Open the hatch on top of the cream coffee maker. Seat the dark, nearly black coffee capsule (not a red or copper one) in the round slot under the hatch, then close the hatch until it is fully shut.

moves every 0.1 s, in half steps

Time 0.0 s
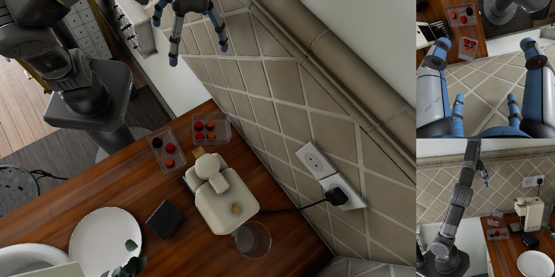C568 R496610359500600499539501592150t500414647i586500647m500586647r414500647e417591341

hold
R500502496498498499500t500506500i494500500m500494500r506500500
R500502489496496499500t500512500i489500500m500489500r511500500
R501506479490488498500t500511500i489500500m500489500r511500500
R502510467485482499500t500509499i490500499m500490499r510500499
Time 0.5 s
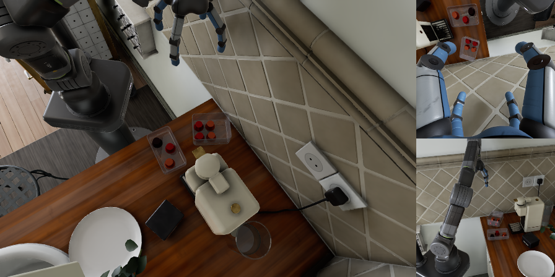C568 R496610357501600497537502593135t500425647i576500647m500576647r424500647e417591340

R502516454477474498500t500506500i489500500m500489500r511500500
R501520441474470496500t500505500i489500500m500489500r511500500
R501520434472466496500t500505500i488500500m500488500r512500500
R502520432470466495500t500507500i489500500m500489500r511500500
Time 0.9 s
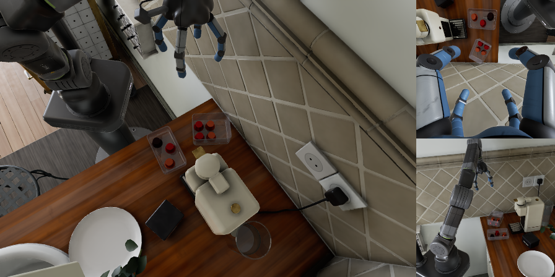C568 R496613348505598483521516597115t500432647i563500647m500563647r437500647e413591338

R502522432470464495500t500508500i489500500m500489500r511500500
R502522432470464495500t500508500i488500500m500488500r512500500
R502522432470464495500t500508500i488500500m500488500r512500500e464516459
R501522434470466495500t500509500i488500500m500488500r512500500
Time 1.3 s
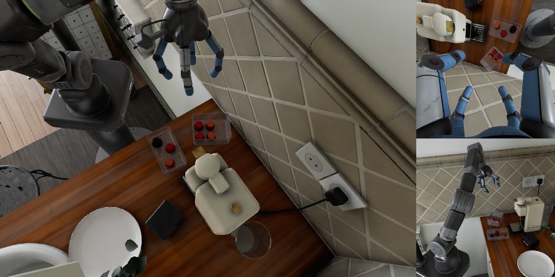C568 R497617335513594468501533595091t500442647i549500647m500549647r451500647e407592333

R502522432471466493500t500509500i488500500m500488500r512500500
R502522432470466495500t500510500i488500500m500488500r512500500
R500522432470464495500t500512500i489500500m500489500r511500500
R500522432470464495500t500512500i494500500m500494500r506500500e456532453
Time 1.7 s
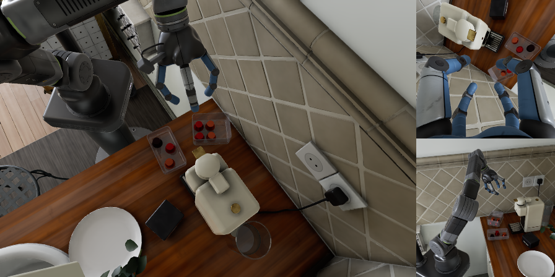C568 R498620323524586455483549585065t500454647i535500647m500535647r465500647e400596326

R500522432472466496500t500512500i496500500m500496500r504500500e454538451
R502522432472466496500t500503499i494500498m500494498r506500498
R502522432470466495500t500512496i480500493m500480493r520500493
R500522432470464495500t500505500i501500500m500501500r499500500
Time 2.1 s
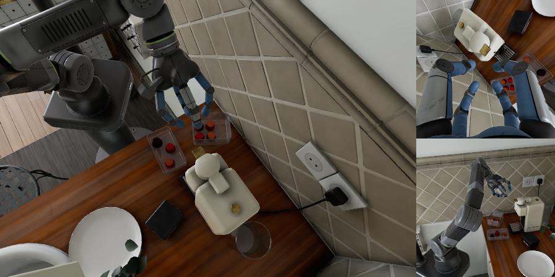C568 R498624313535578448470562572050t500464646i530500646m500530646r470500646e392603318

R501522434472466494500t500508498i493500497m500493497r507500497
R501520441474470495500t500499502i510500503m500510503r490500503e452548463
R501516453480476497500
R500512466485484499500
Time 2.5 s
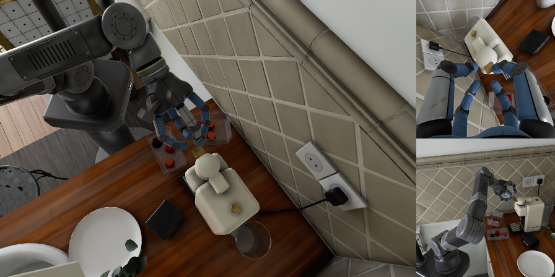C568 R499627300549567444458574552043t500470646i528500645m500528645r472500645e384610311

R499506480492490499500
hold
hold
hold
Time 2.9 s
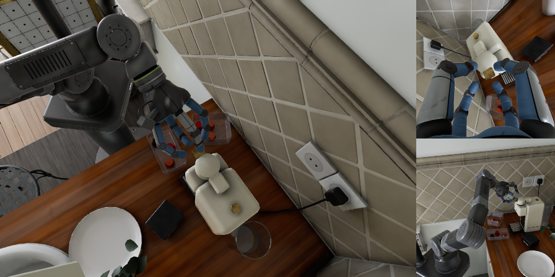C568 R499628298552564444456577547046t500469647i531500646m500531646r469500646e381612310

R503504497
R508510495500502500500
R517520489500504500500
R523526485500506500500
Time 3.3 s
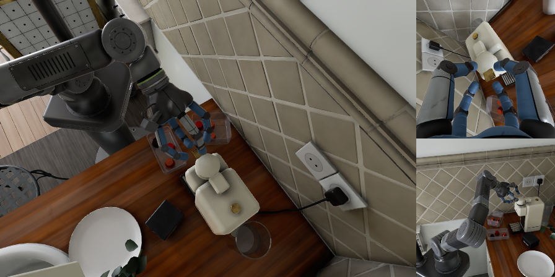C568 R500630297551564443457576548046t500469647i531500646m500531646r469500646e382612310

R526528482
R524522481500504500500
R517510483
R514498486
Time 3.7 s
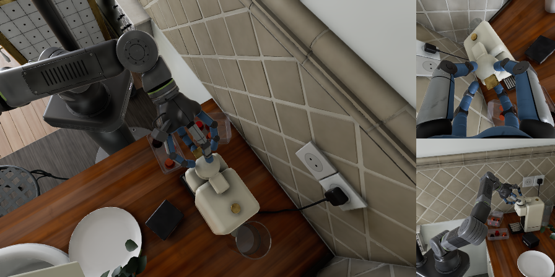C568 R504633294550565442458576549047t500469647i531500646m500532646r469500646e386611310

R508484490e510502497
R505476493e510500497
R504466495
R505456491502500501500m500496499
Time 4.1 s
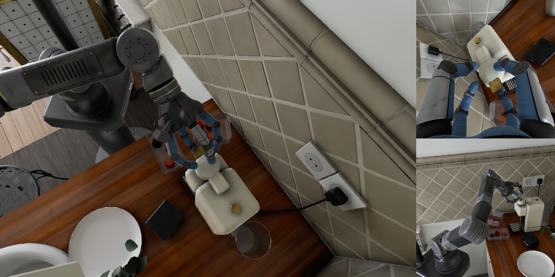C568 R505631292549565442458576549055t500469647i531500646m500539648r469500646e387611310

R510442485m500490498
R514436480503500503500m500490498
R520436469m500492498
R527440461503500503500m500491498e543490505
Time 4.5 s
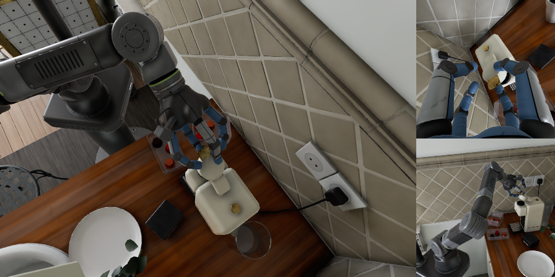C568 R508619289549566443457575550048t500469647i531500646m500532647r469500646e391608312

R531446452e548494503
R534452449e553496501
R538460446502500501500
R539468442502500501500m500497499
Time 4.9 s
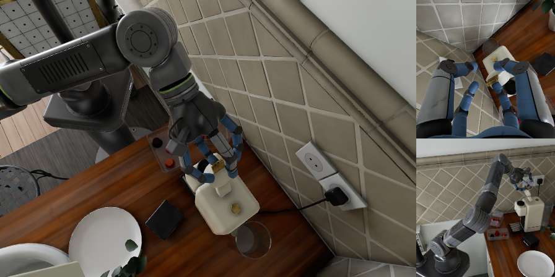C568 R514610280548568444456573552045t500469647i531500646m500529646r469500646e400607312

R539478442502500501500
R538486446m500498499
R534494451501500503500
R529498457m501499499
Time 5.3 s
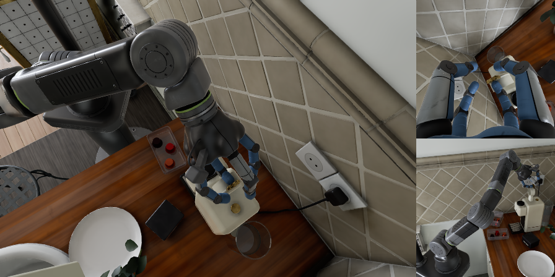C568 R520608271547569445455572553044t500469647i531500646m500529646r469500646e409608312

R521502467m501500500
R515502478
R509502488
Rm500501500
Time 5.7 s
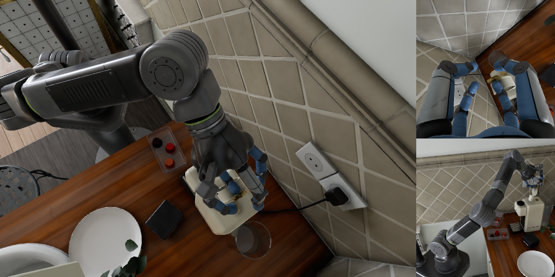C568 R523608267547570445455572553045t500469647i531500646m500530646r469500646e414609312

R501500498m500501500
hold
Rm500501501
R499500502t500503500i498500500m500501501r502500500
R493500508502500501500t500505500i496500500r504500500
R484498520t500505500i496500500r504500500
R469494537503496503500t500505500i496500500r504500500
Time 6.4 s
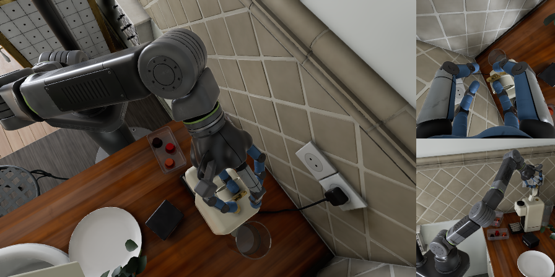C568 R522608268547570445455572553043t500472647i529500646m500531647r471500646e413609312

R454494555505494508500t500504500i496500500r504500500
R438502575508490512500i496500500r504500500
R427514586509488516500t500506498i491500497m500489497r509500497
R421532590512486519500t500501500i499500500m500497500r501500500
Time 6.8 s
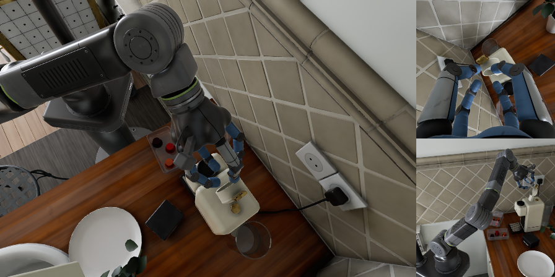C568 R512609280545574450448567553036t500478646i523500646m500530647r477500646e404607313

R421548590515484523500i500500501m500495500r500500501
R424562589518480526500t500498501m500497501
R427572586520478527500e457526477
R433582582521476529500e468532473
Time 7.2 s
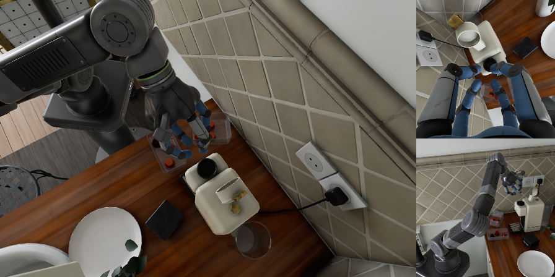C568 R499618295539584462434554552030t500478647i523500647m500524647r477500647e394609311

R439590577522476532500e478534473
R446598569521474534500e485534473
R451606561522476532500e489538472
R458616548521476529500e490542469
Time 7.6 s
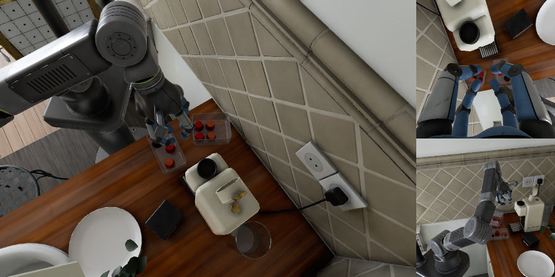C568 R488635308527594477418535546029t500478647i523500647m500523647r477500647e390615306

R466622540519478529500e495546468
R471628532517478528500e499548468
R472628528518480526500e501550468
R476626523517482523500e502548471
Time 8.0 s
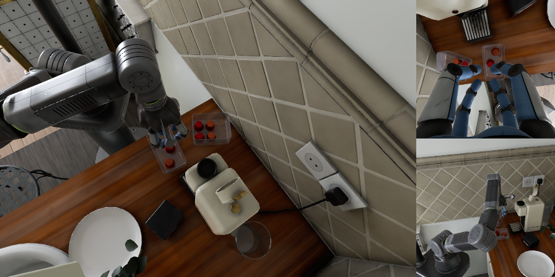C568 R482657315513599490409515538029t500478647i523500647m500523647r477500647e389623301

R480618518514484520500e504546474
R486604514511488517500e506540479
R490586509508490512500
R495560507505494508500
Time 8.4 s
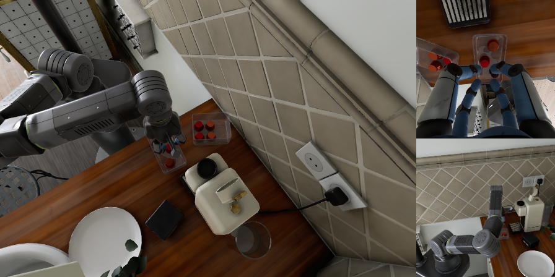C568 R479676318502600498405503531029t500478647i523500647m500523647r477500647e390630297

R497540503504496506500e500500500
R497520501e499492504
hold
hold
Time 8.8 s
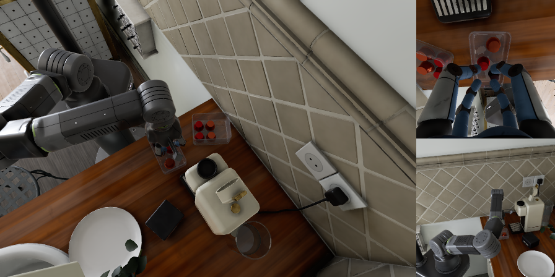C568 R478681318500600500404500529029t500478647i523500647m500523647r477500647e390630297

hold
R491506507
R479514516
R464526527
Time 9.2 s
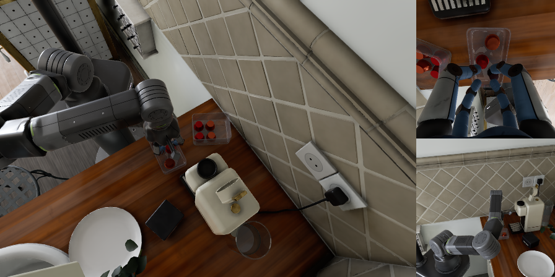C568 R476683320500600500404500529029t500478647i523500647m500523647r477500647e389630297

R456534532e456496509
R458540531e457482518
R468540522
R485534511
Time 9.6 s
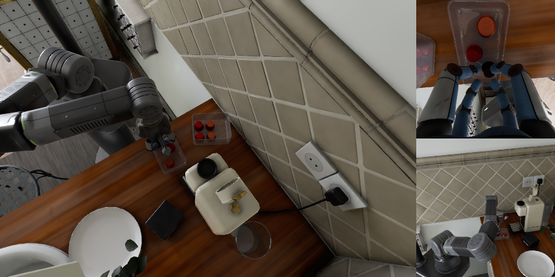C568 R469689325500600500404500529029t500478647i523500647m500523647r477500647e382629299

R498526506
R506516502
R506510500
R504506500
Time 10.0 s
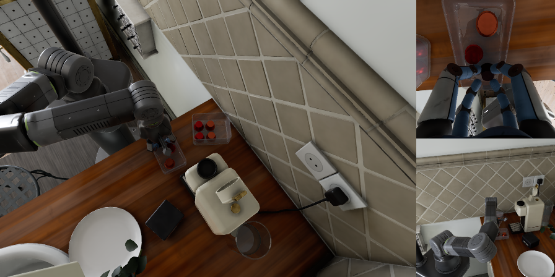C568 R470692325500600500404500529029t500478647i523500647m500523647r477500647e382629299

R501504498
hold
R498502499
hold
hold
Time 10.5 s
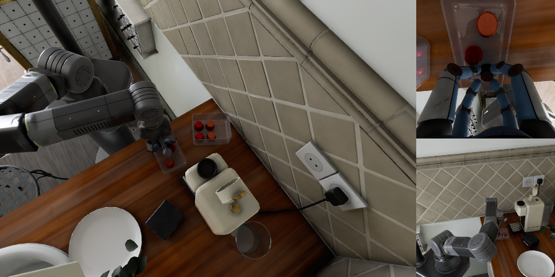C568 R470693325500600500404500529029t500478647i523500647m500523647r477500647e382629299

Rt500505500i494500500m500495500r506500500
hold
Rt500505500i494500500m500495500r506500500
Rt500502499i497500499m500498499r503500499
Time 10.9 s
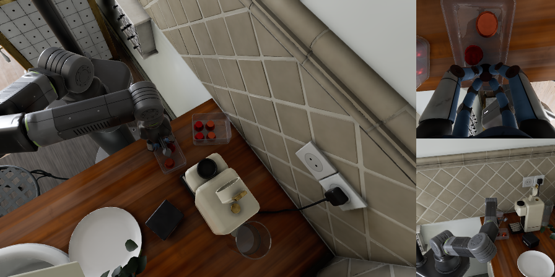C568 R470693325500600500404500529024t500481647i520500648m500520647r480500648e382629299

Rt500505497i492500496m500493496r507500496
Rt500506497i490500495m500491495r509500495
Rm500491496
Ri492500496m500492497
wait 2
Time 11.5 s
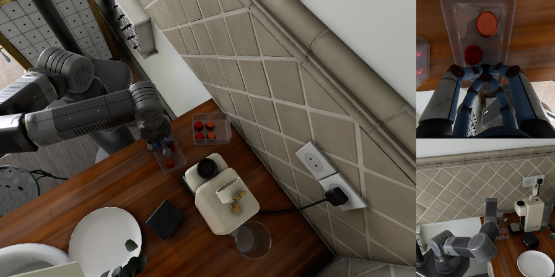C568 R470693325500600500404500529022t500482647i519500647m500519646r481500647e382629299

R500496500
R500490500
R500476500500502500500
R501462498499504497500
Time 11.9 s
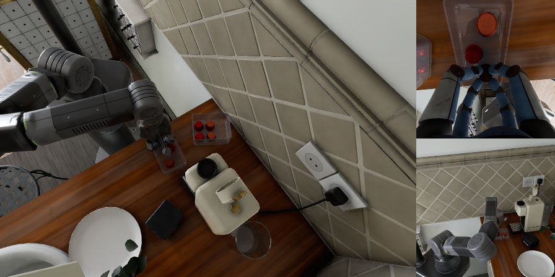C568 R470690325500600500404500530022t500482647i519500647m500519646r481500647e382628299

R501440496497506497500e494484511
R505420493498508495500e495480513
R515402489497512492500e500472517
R522394481495516490500e506464519
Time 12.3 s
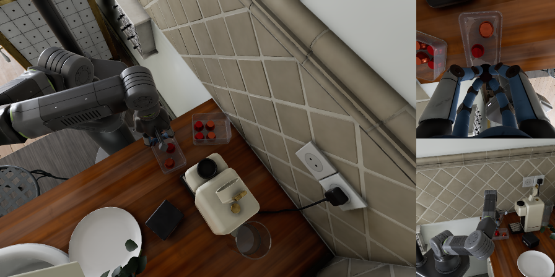C568 R472676323504600498406504535022t500482647i519500647m500519646r481500647e381625301

R532390471493520489500e511460521
R539388465492522488500e519460522
R544388463492524486500e525458524
R545390461492522486500e527458525
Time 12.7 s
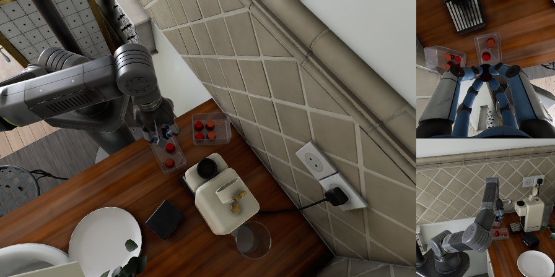C568 R477659318510599494411512545022t500482647i519500647m500519646r481500647e384618305

R546394457492522486500e531458525
R547398454492520488500e538462525
R551406449493518489500i491501496r507499497
R551416444495516490500
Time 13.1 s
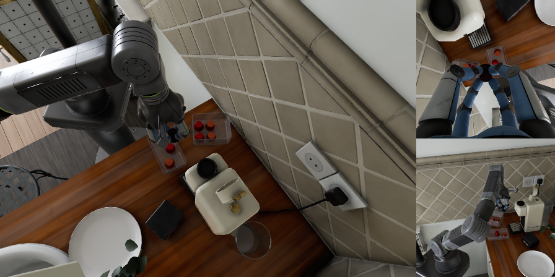C568 R487639309516598488420521556022t500482647i519500647m500519646r481500647e390611309

R552430441495514492500
R552444441495512492500
R556464442494510493500
R555480444496508494500
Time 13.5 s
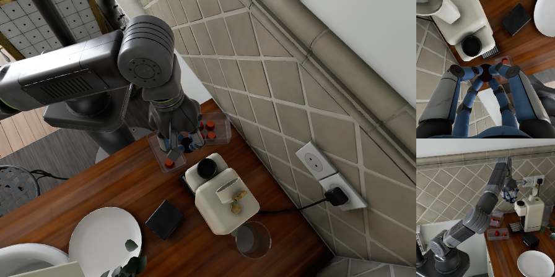C568 R495630300519597484424525561022t500482647i519500647m500519646r481500647e399607312

R551494449497506497500
R542502456499504497500
R532506467499502497500
R521504478499502497500
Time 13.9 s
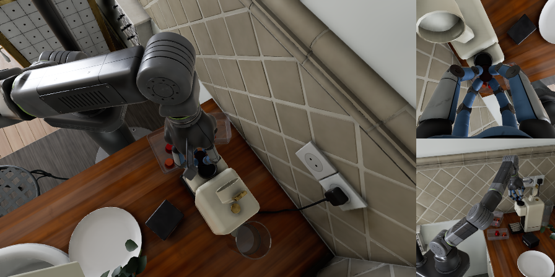C568 R503630292520596483427527562022t500482647i519500647m500519646r481500647e408608312

R513502488
hold
hold
hold
R501506498
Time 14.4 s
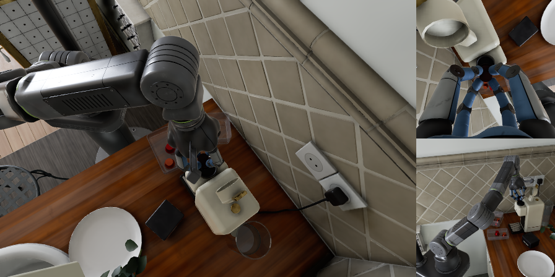C568 R505630291521596482427527563022t500482647i519500647m500519646r481500647e409609312

R504510495
R509518493
R512522492
R509524493
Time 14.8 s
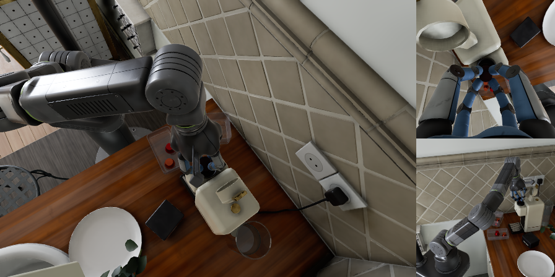C568 R506633289521596482427527563022t500482647i519500647m500519646r481500647e410609311

R504520495
R500516500
R497512501
R496510505
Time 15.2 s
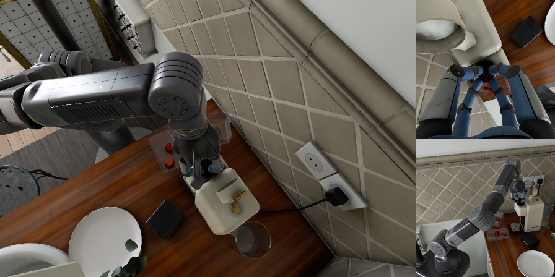C568 R506636289521596482427527563022t500482647i519500647m500519646r481500647e409610310

R496508505
R497506503
R498506499
hold
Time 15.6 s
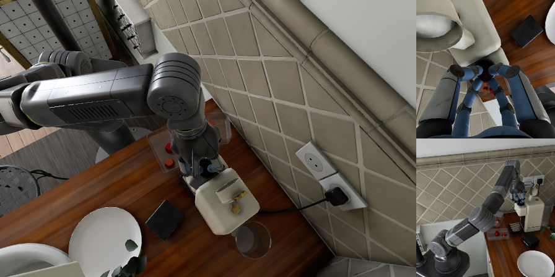C568 R506637289521596482427528563021t500481647i519500646m500518646r481499647e408610310

hold
Rt500506497i492501497m500494497r507502497
hold
hold
R499502502t500503499i496500499m500497499r504501499
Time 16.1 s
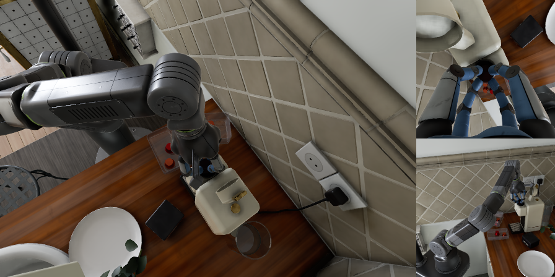C568 R506637289521596482427528563022t500481647i519500647m500518646r481499647e408611310

R499500502t500500501i500500499m500499500r500499500
R497494501t500499500i501500500m500501500r499500500
R497486501t500499500i502500500m500502500r498500500
R494476504497502497500t500498499i502500500m500503500r498500500
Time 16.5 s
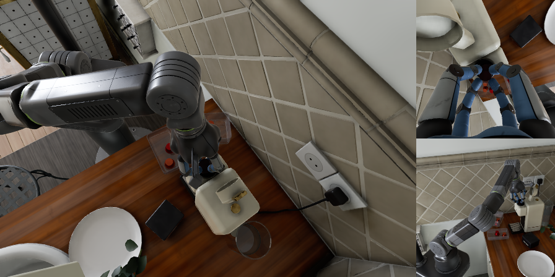C568 R506636290521596482427527563025t500479647i520499647m500520646r480499647e408610310

R492466510492504493500t500497500i503500500m500503500r497500500
R485462516484508485500t500495500i505500500m500505501r495501500
R482462519480510480500t500497500
R482468519480512480500m500503500
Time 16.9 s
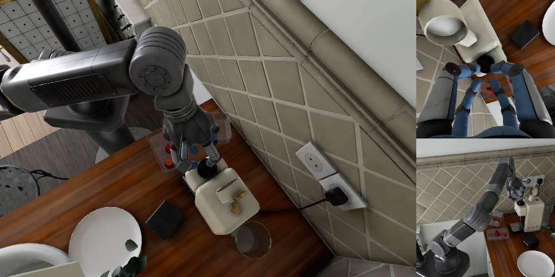C568 R503629292529592473433540563034t500475647i525499647m500524647r475500647e402607313

R485478516485510484500
R492488510491506490500
hold
hold
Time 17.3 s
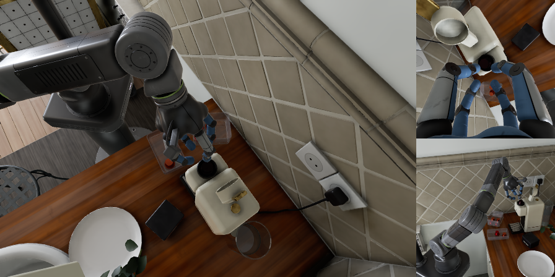C568 R502627293533588466438547563035t500475647i526499647m500525646r474500647e396605315

hold
R503494497497500497500t500498500i502501500m500502501r498500500
R508486490492504493500t500492500i508501500m500508501r492500500
R513472482484508485500t500487500i513500500m500513500r487500500
R521464472478510479500t500483500i517500500m500517500r483500500e492492510
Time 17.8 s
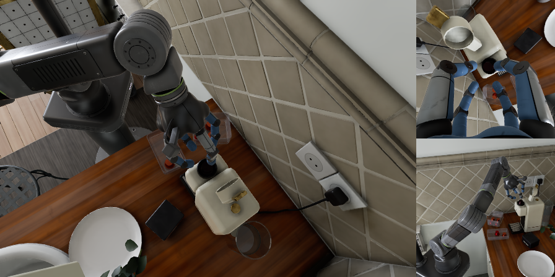C568 R504624291536584461442554562053t500465647i534500647m500534647r466500647e396604316

R531456458474510477500t500482500i518500500m500519500r482500500e497492507
R539458446476508478500t500486500i515500500m500516500r485500500
R546466436481506482500
R548478428486502486500
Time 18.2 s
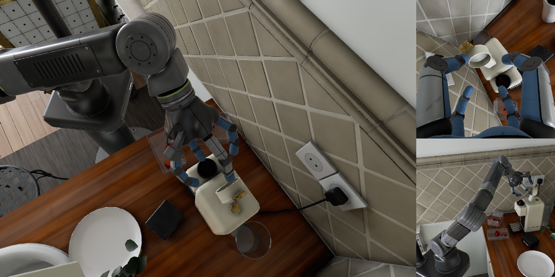C568 R511617282544574448453568556086t500449647i551500647m500551647r449500647e397603317

R548496428
R544514435495500496500
R530530454
R518536475
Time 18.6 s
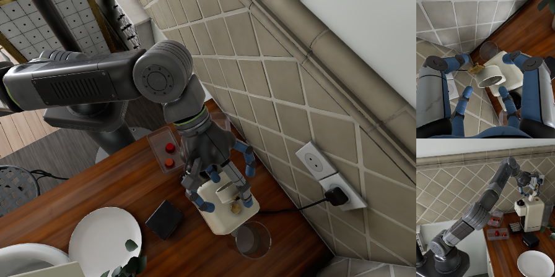C568 R518619271546571447454570554088t500448647i551500647m500552647r448500647e403605314

R500532500
R485522522
R469506544
R460496560
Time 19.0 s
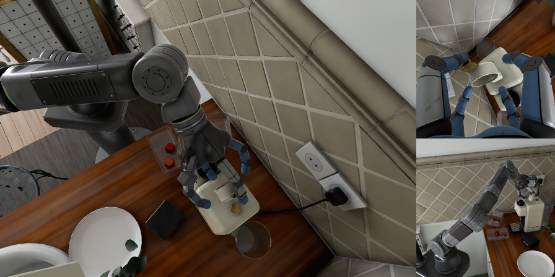C568 R515622275546571446455571554091t500445647i551500647m500552647r448500647e400605314

R456496567
R452502570t500504499
R453510568e451496511
R454518566t500504499e452500508
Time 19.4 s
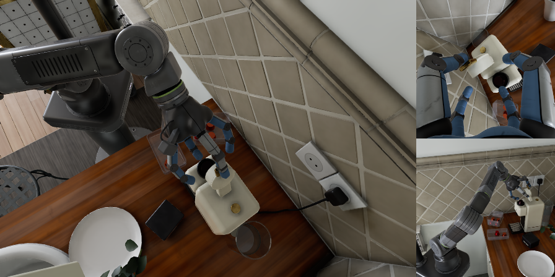C568 R507623287546570446455571554089t500447646i551500647m500552647r448500647e391603317

R457530563e456504505
R460538560t500503500e457504505
R464548555e463506503
R466554549t500502500e466508500
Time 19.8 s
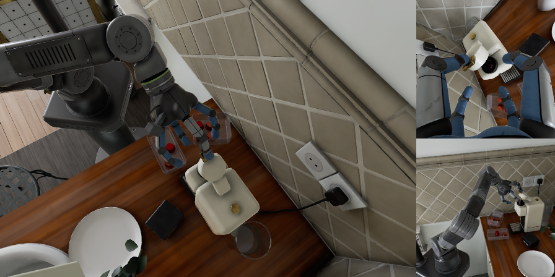C568 R500629297546571446455571554087t500449646i551500647m500552647r448500647e383604318

R472558541e470510499
R477556534t500501500e477508498
R485550524e484506498
R489542517e490506498
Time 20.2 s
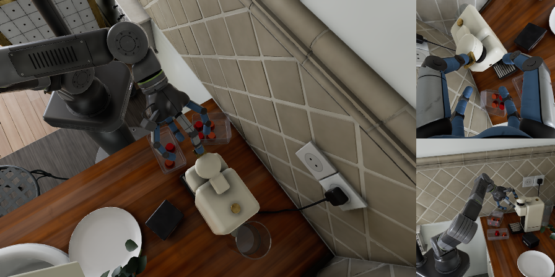C568 R496639303546571446455571554087t500449646i551500647m500552647r448500647e379605318

R494536511t500501500e493504497
R495532509t500500501e494504498
R495530507t500501500e496504499
R495532507t500503500e496504499
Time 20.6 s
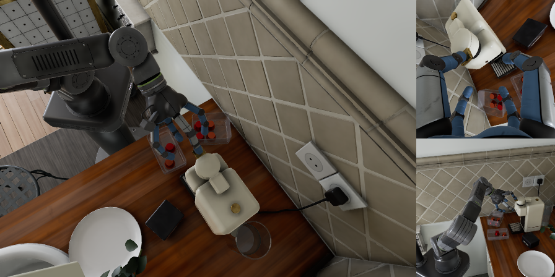C568 R495643304547570446455572554093t500443647i551500647m500552647r448500647e377606318

R496534505e499502497
R497536503t500510500e501502496
R499534502t500514501
R500532500t500519501
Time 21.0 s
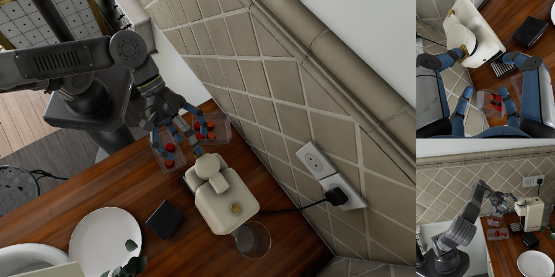C568 R495646305548568444457573552101t500435646i551500647m500552647r448500647e376606318

Rt500521500
Rt500525500
Rt500528499
Rt500530499
Rt500532498
Rt500534498
R500522500t500536497
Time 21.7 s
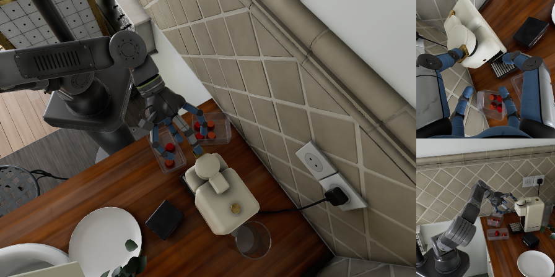C568 R495646305549567444458574552100t500436646i551500647m500552647r448500647e376606318

R500516500t500538496
R497506501t500539495
R496492505t500539494
R489478513t500537493
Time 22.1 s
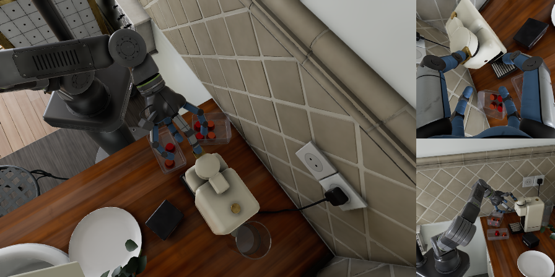C568 R495644305548567444457574552094t500442647i551500647m500552647r448500647e376606318

R479466522t500534492e496502499
R466460532e487506500
R455450541t500490502e476510502
R446452548t500475506e471510504
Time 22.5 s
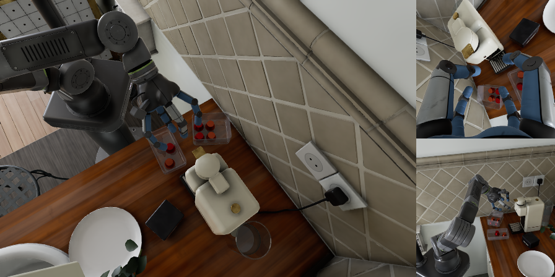C568 R490637310546570446455571554062t500474641i552500647m500552647r448500647e374607319

R443458549t500475506e468510505
R452468542t500485502e475508503
R463478531e483506504
R478486518
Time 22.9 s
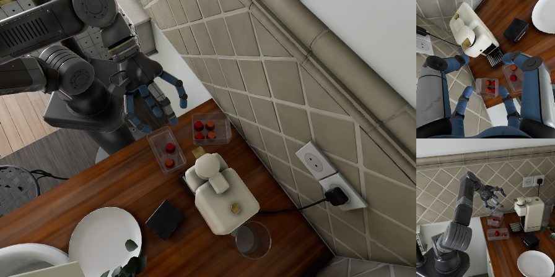C568 R482631317546571446455571554087t500450647i552500647m500552647r448500647e369608319

hold
hold
R500500500
hold
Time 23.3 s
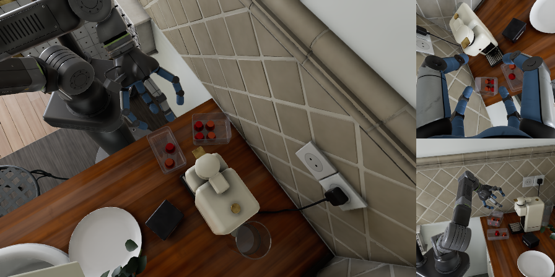C568 R480630318546571446454571554088t500448647i552500647m500552647r448500647e368608319

hold
hold
hold
hold
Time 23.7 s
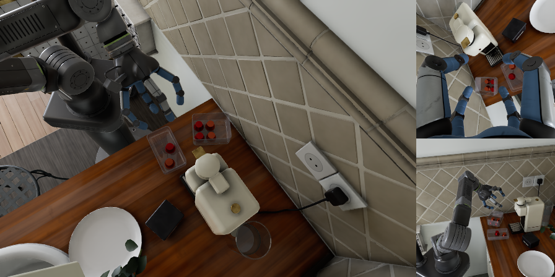C568 R480630318546571446454571554088t500448647i552500647m500552647r448500647e368608319

hold
hold
hold
hold
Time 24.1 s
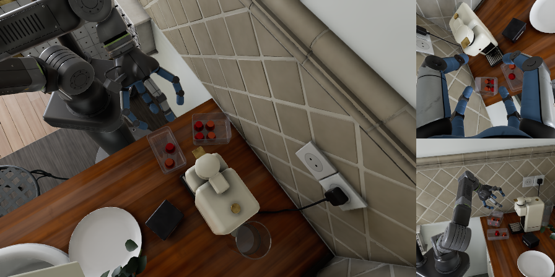C568 R480630318546571446454571554088t500448647i552500647m500552647r448500647e368608319

done
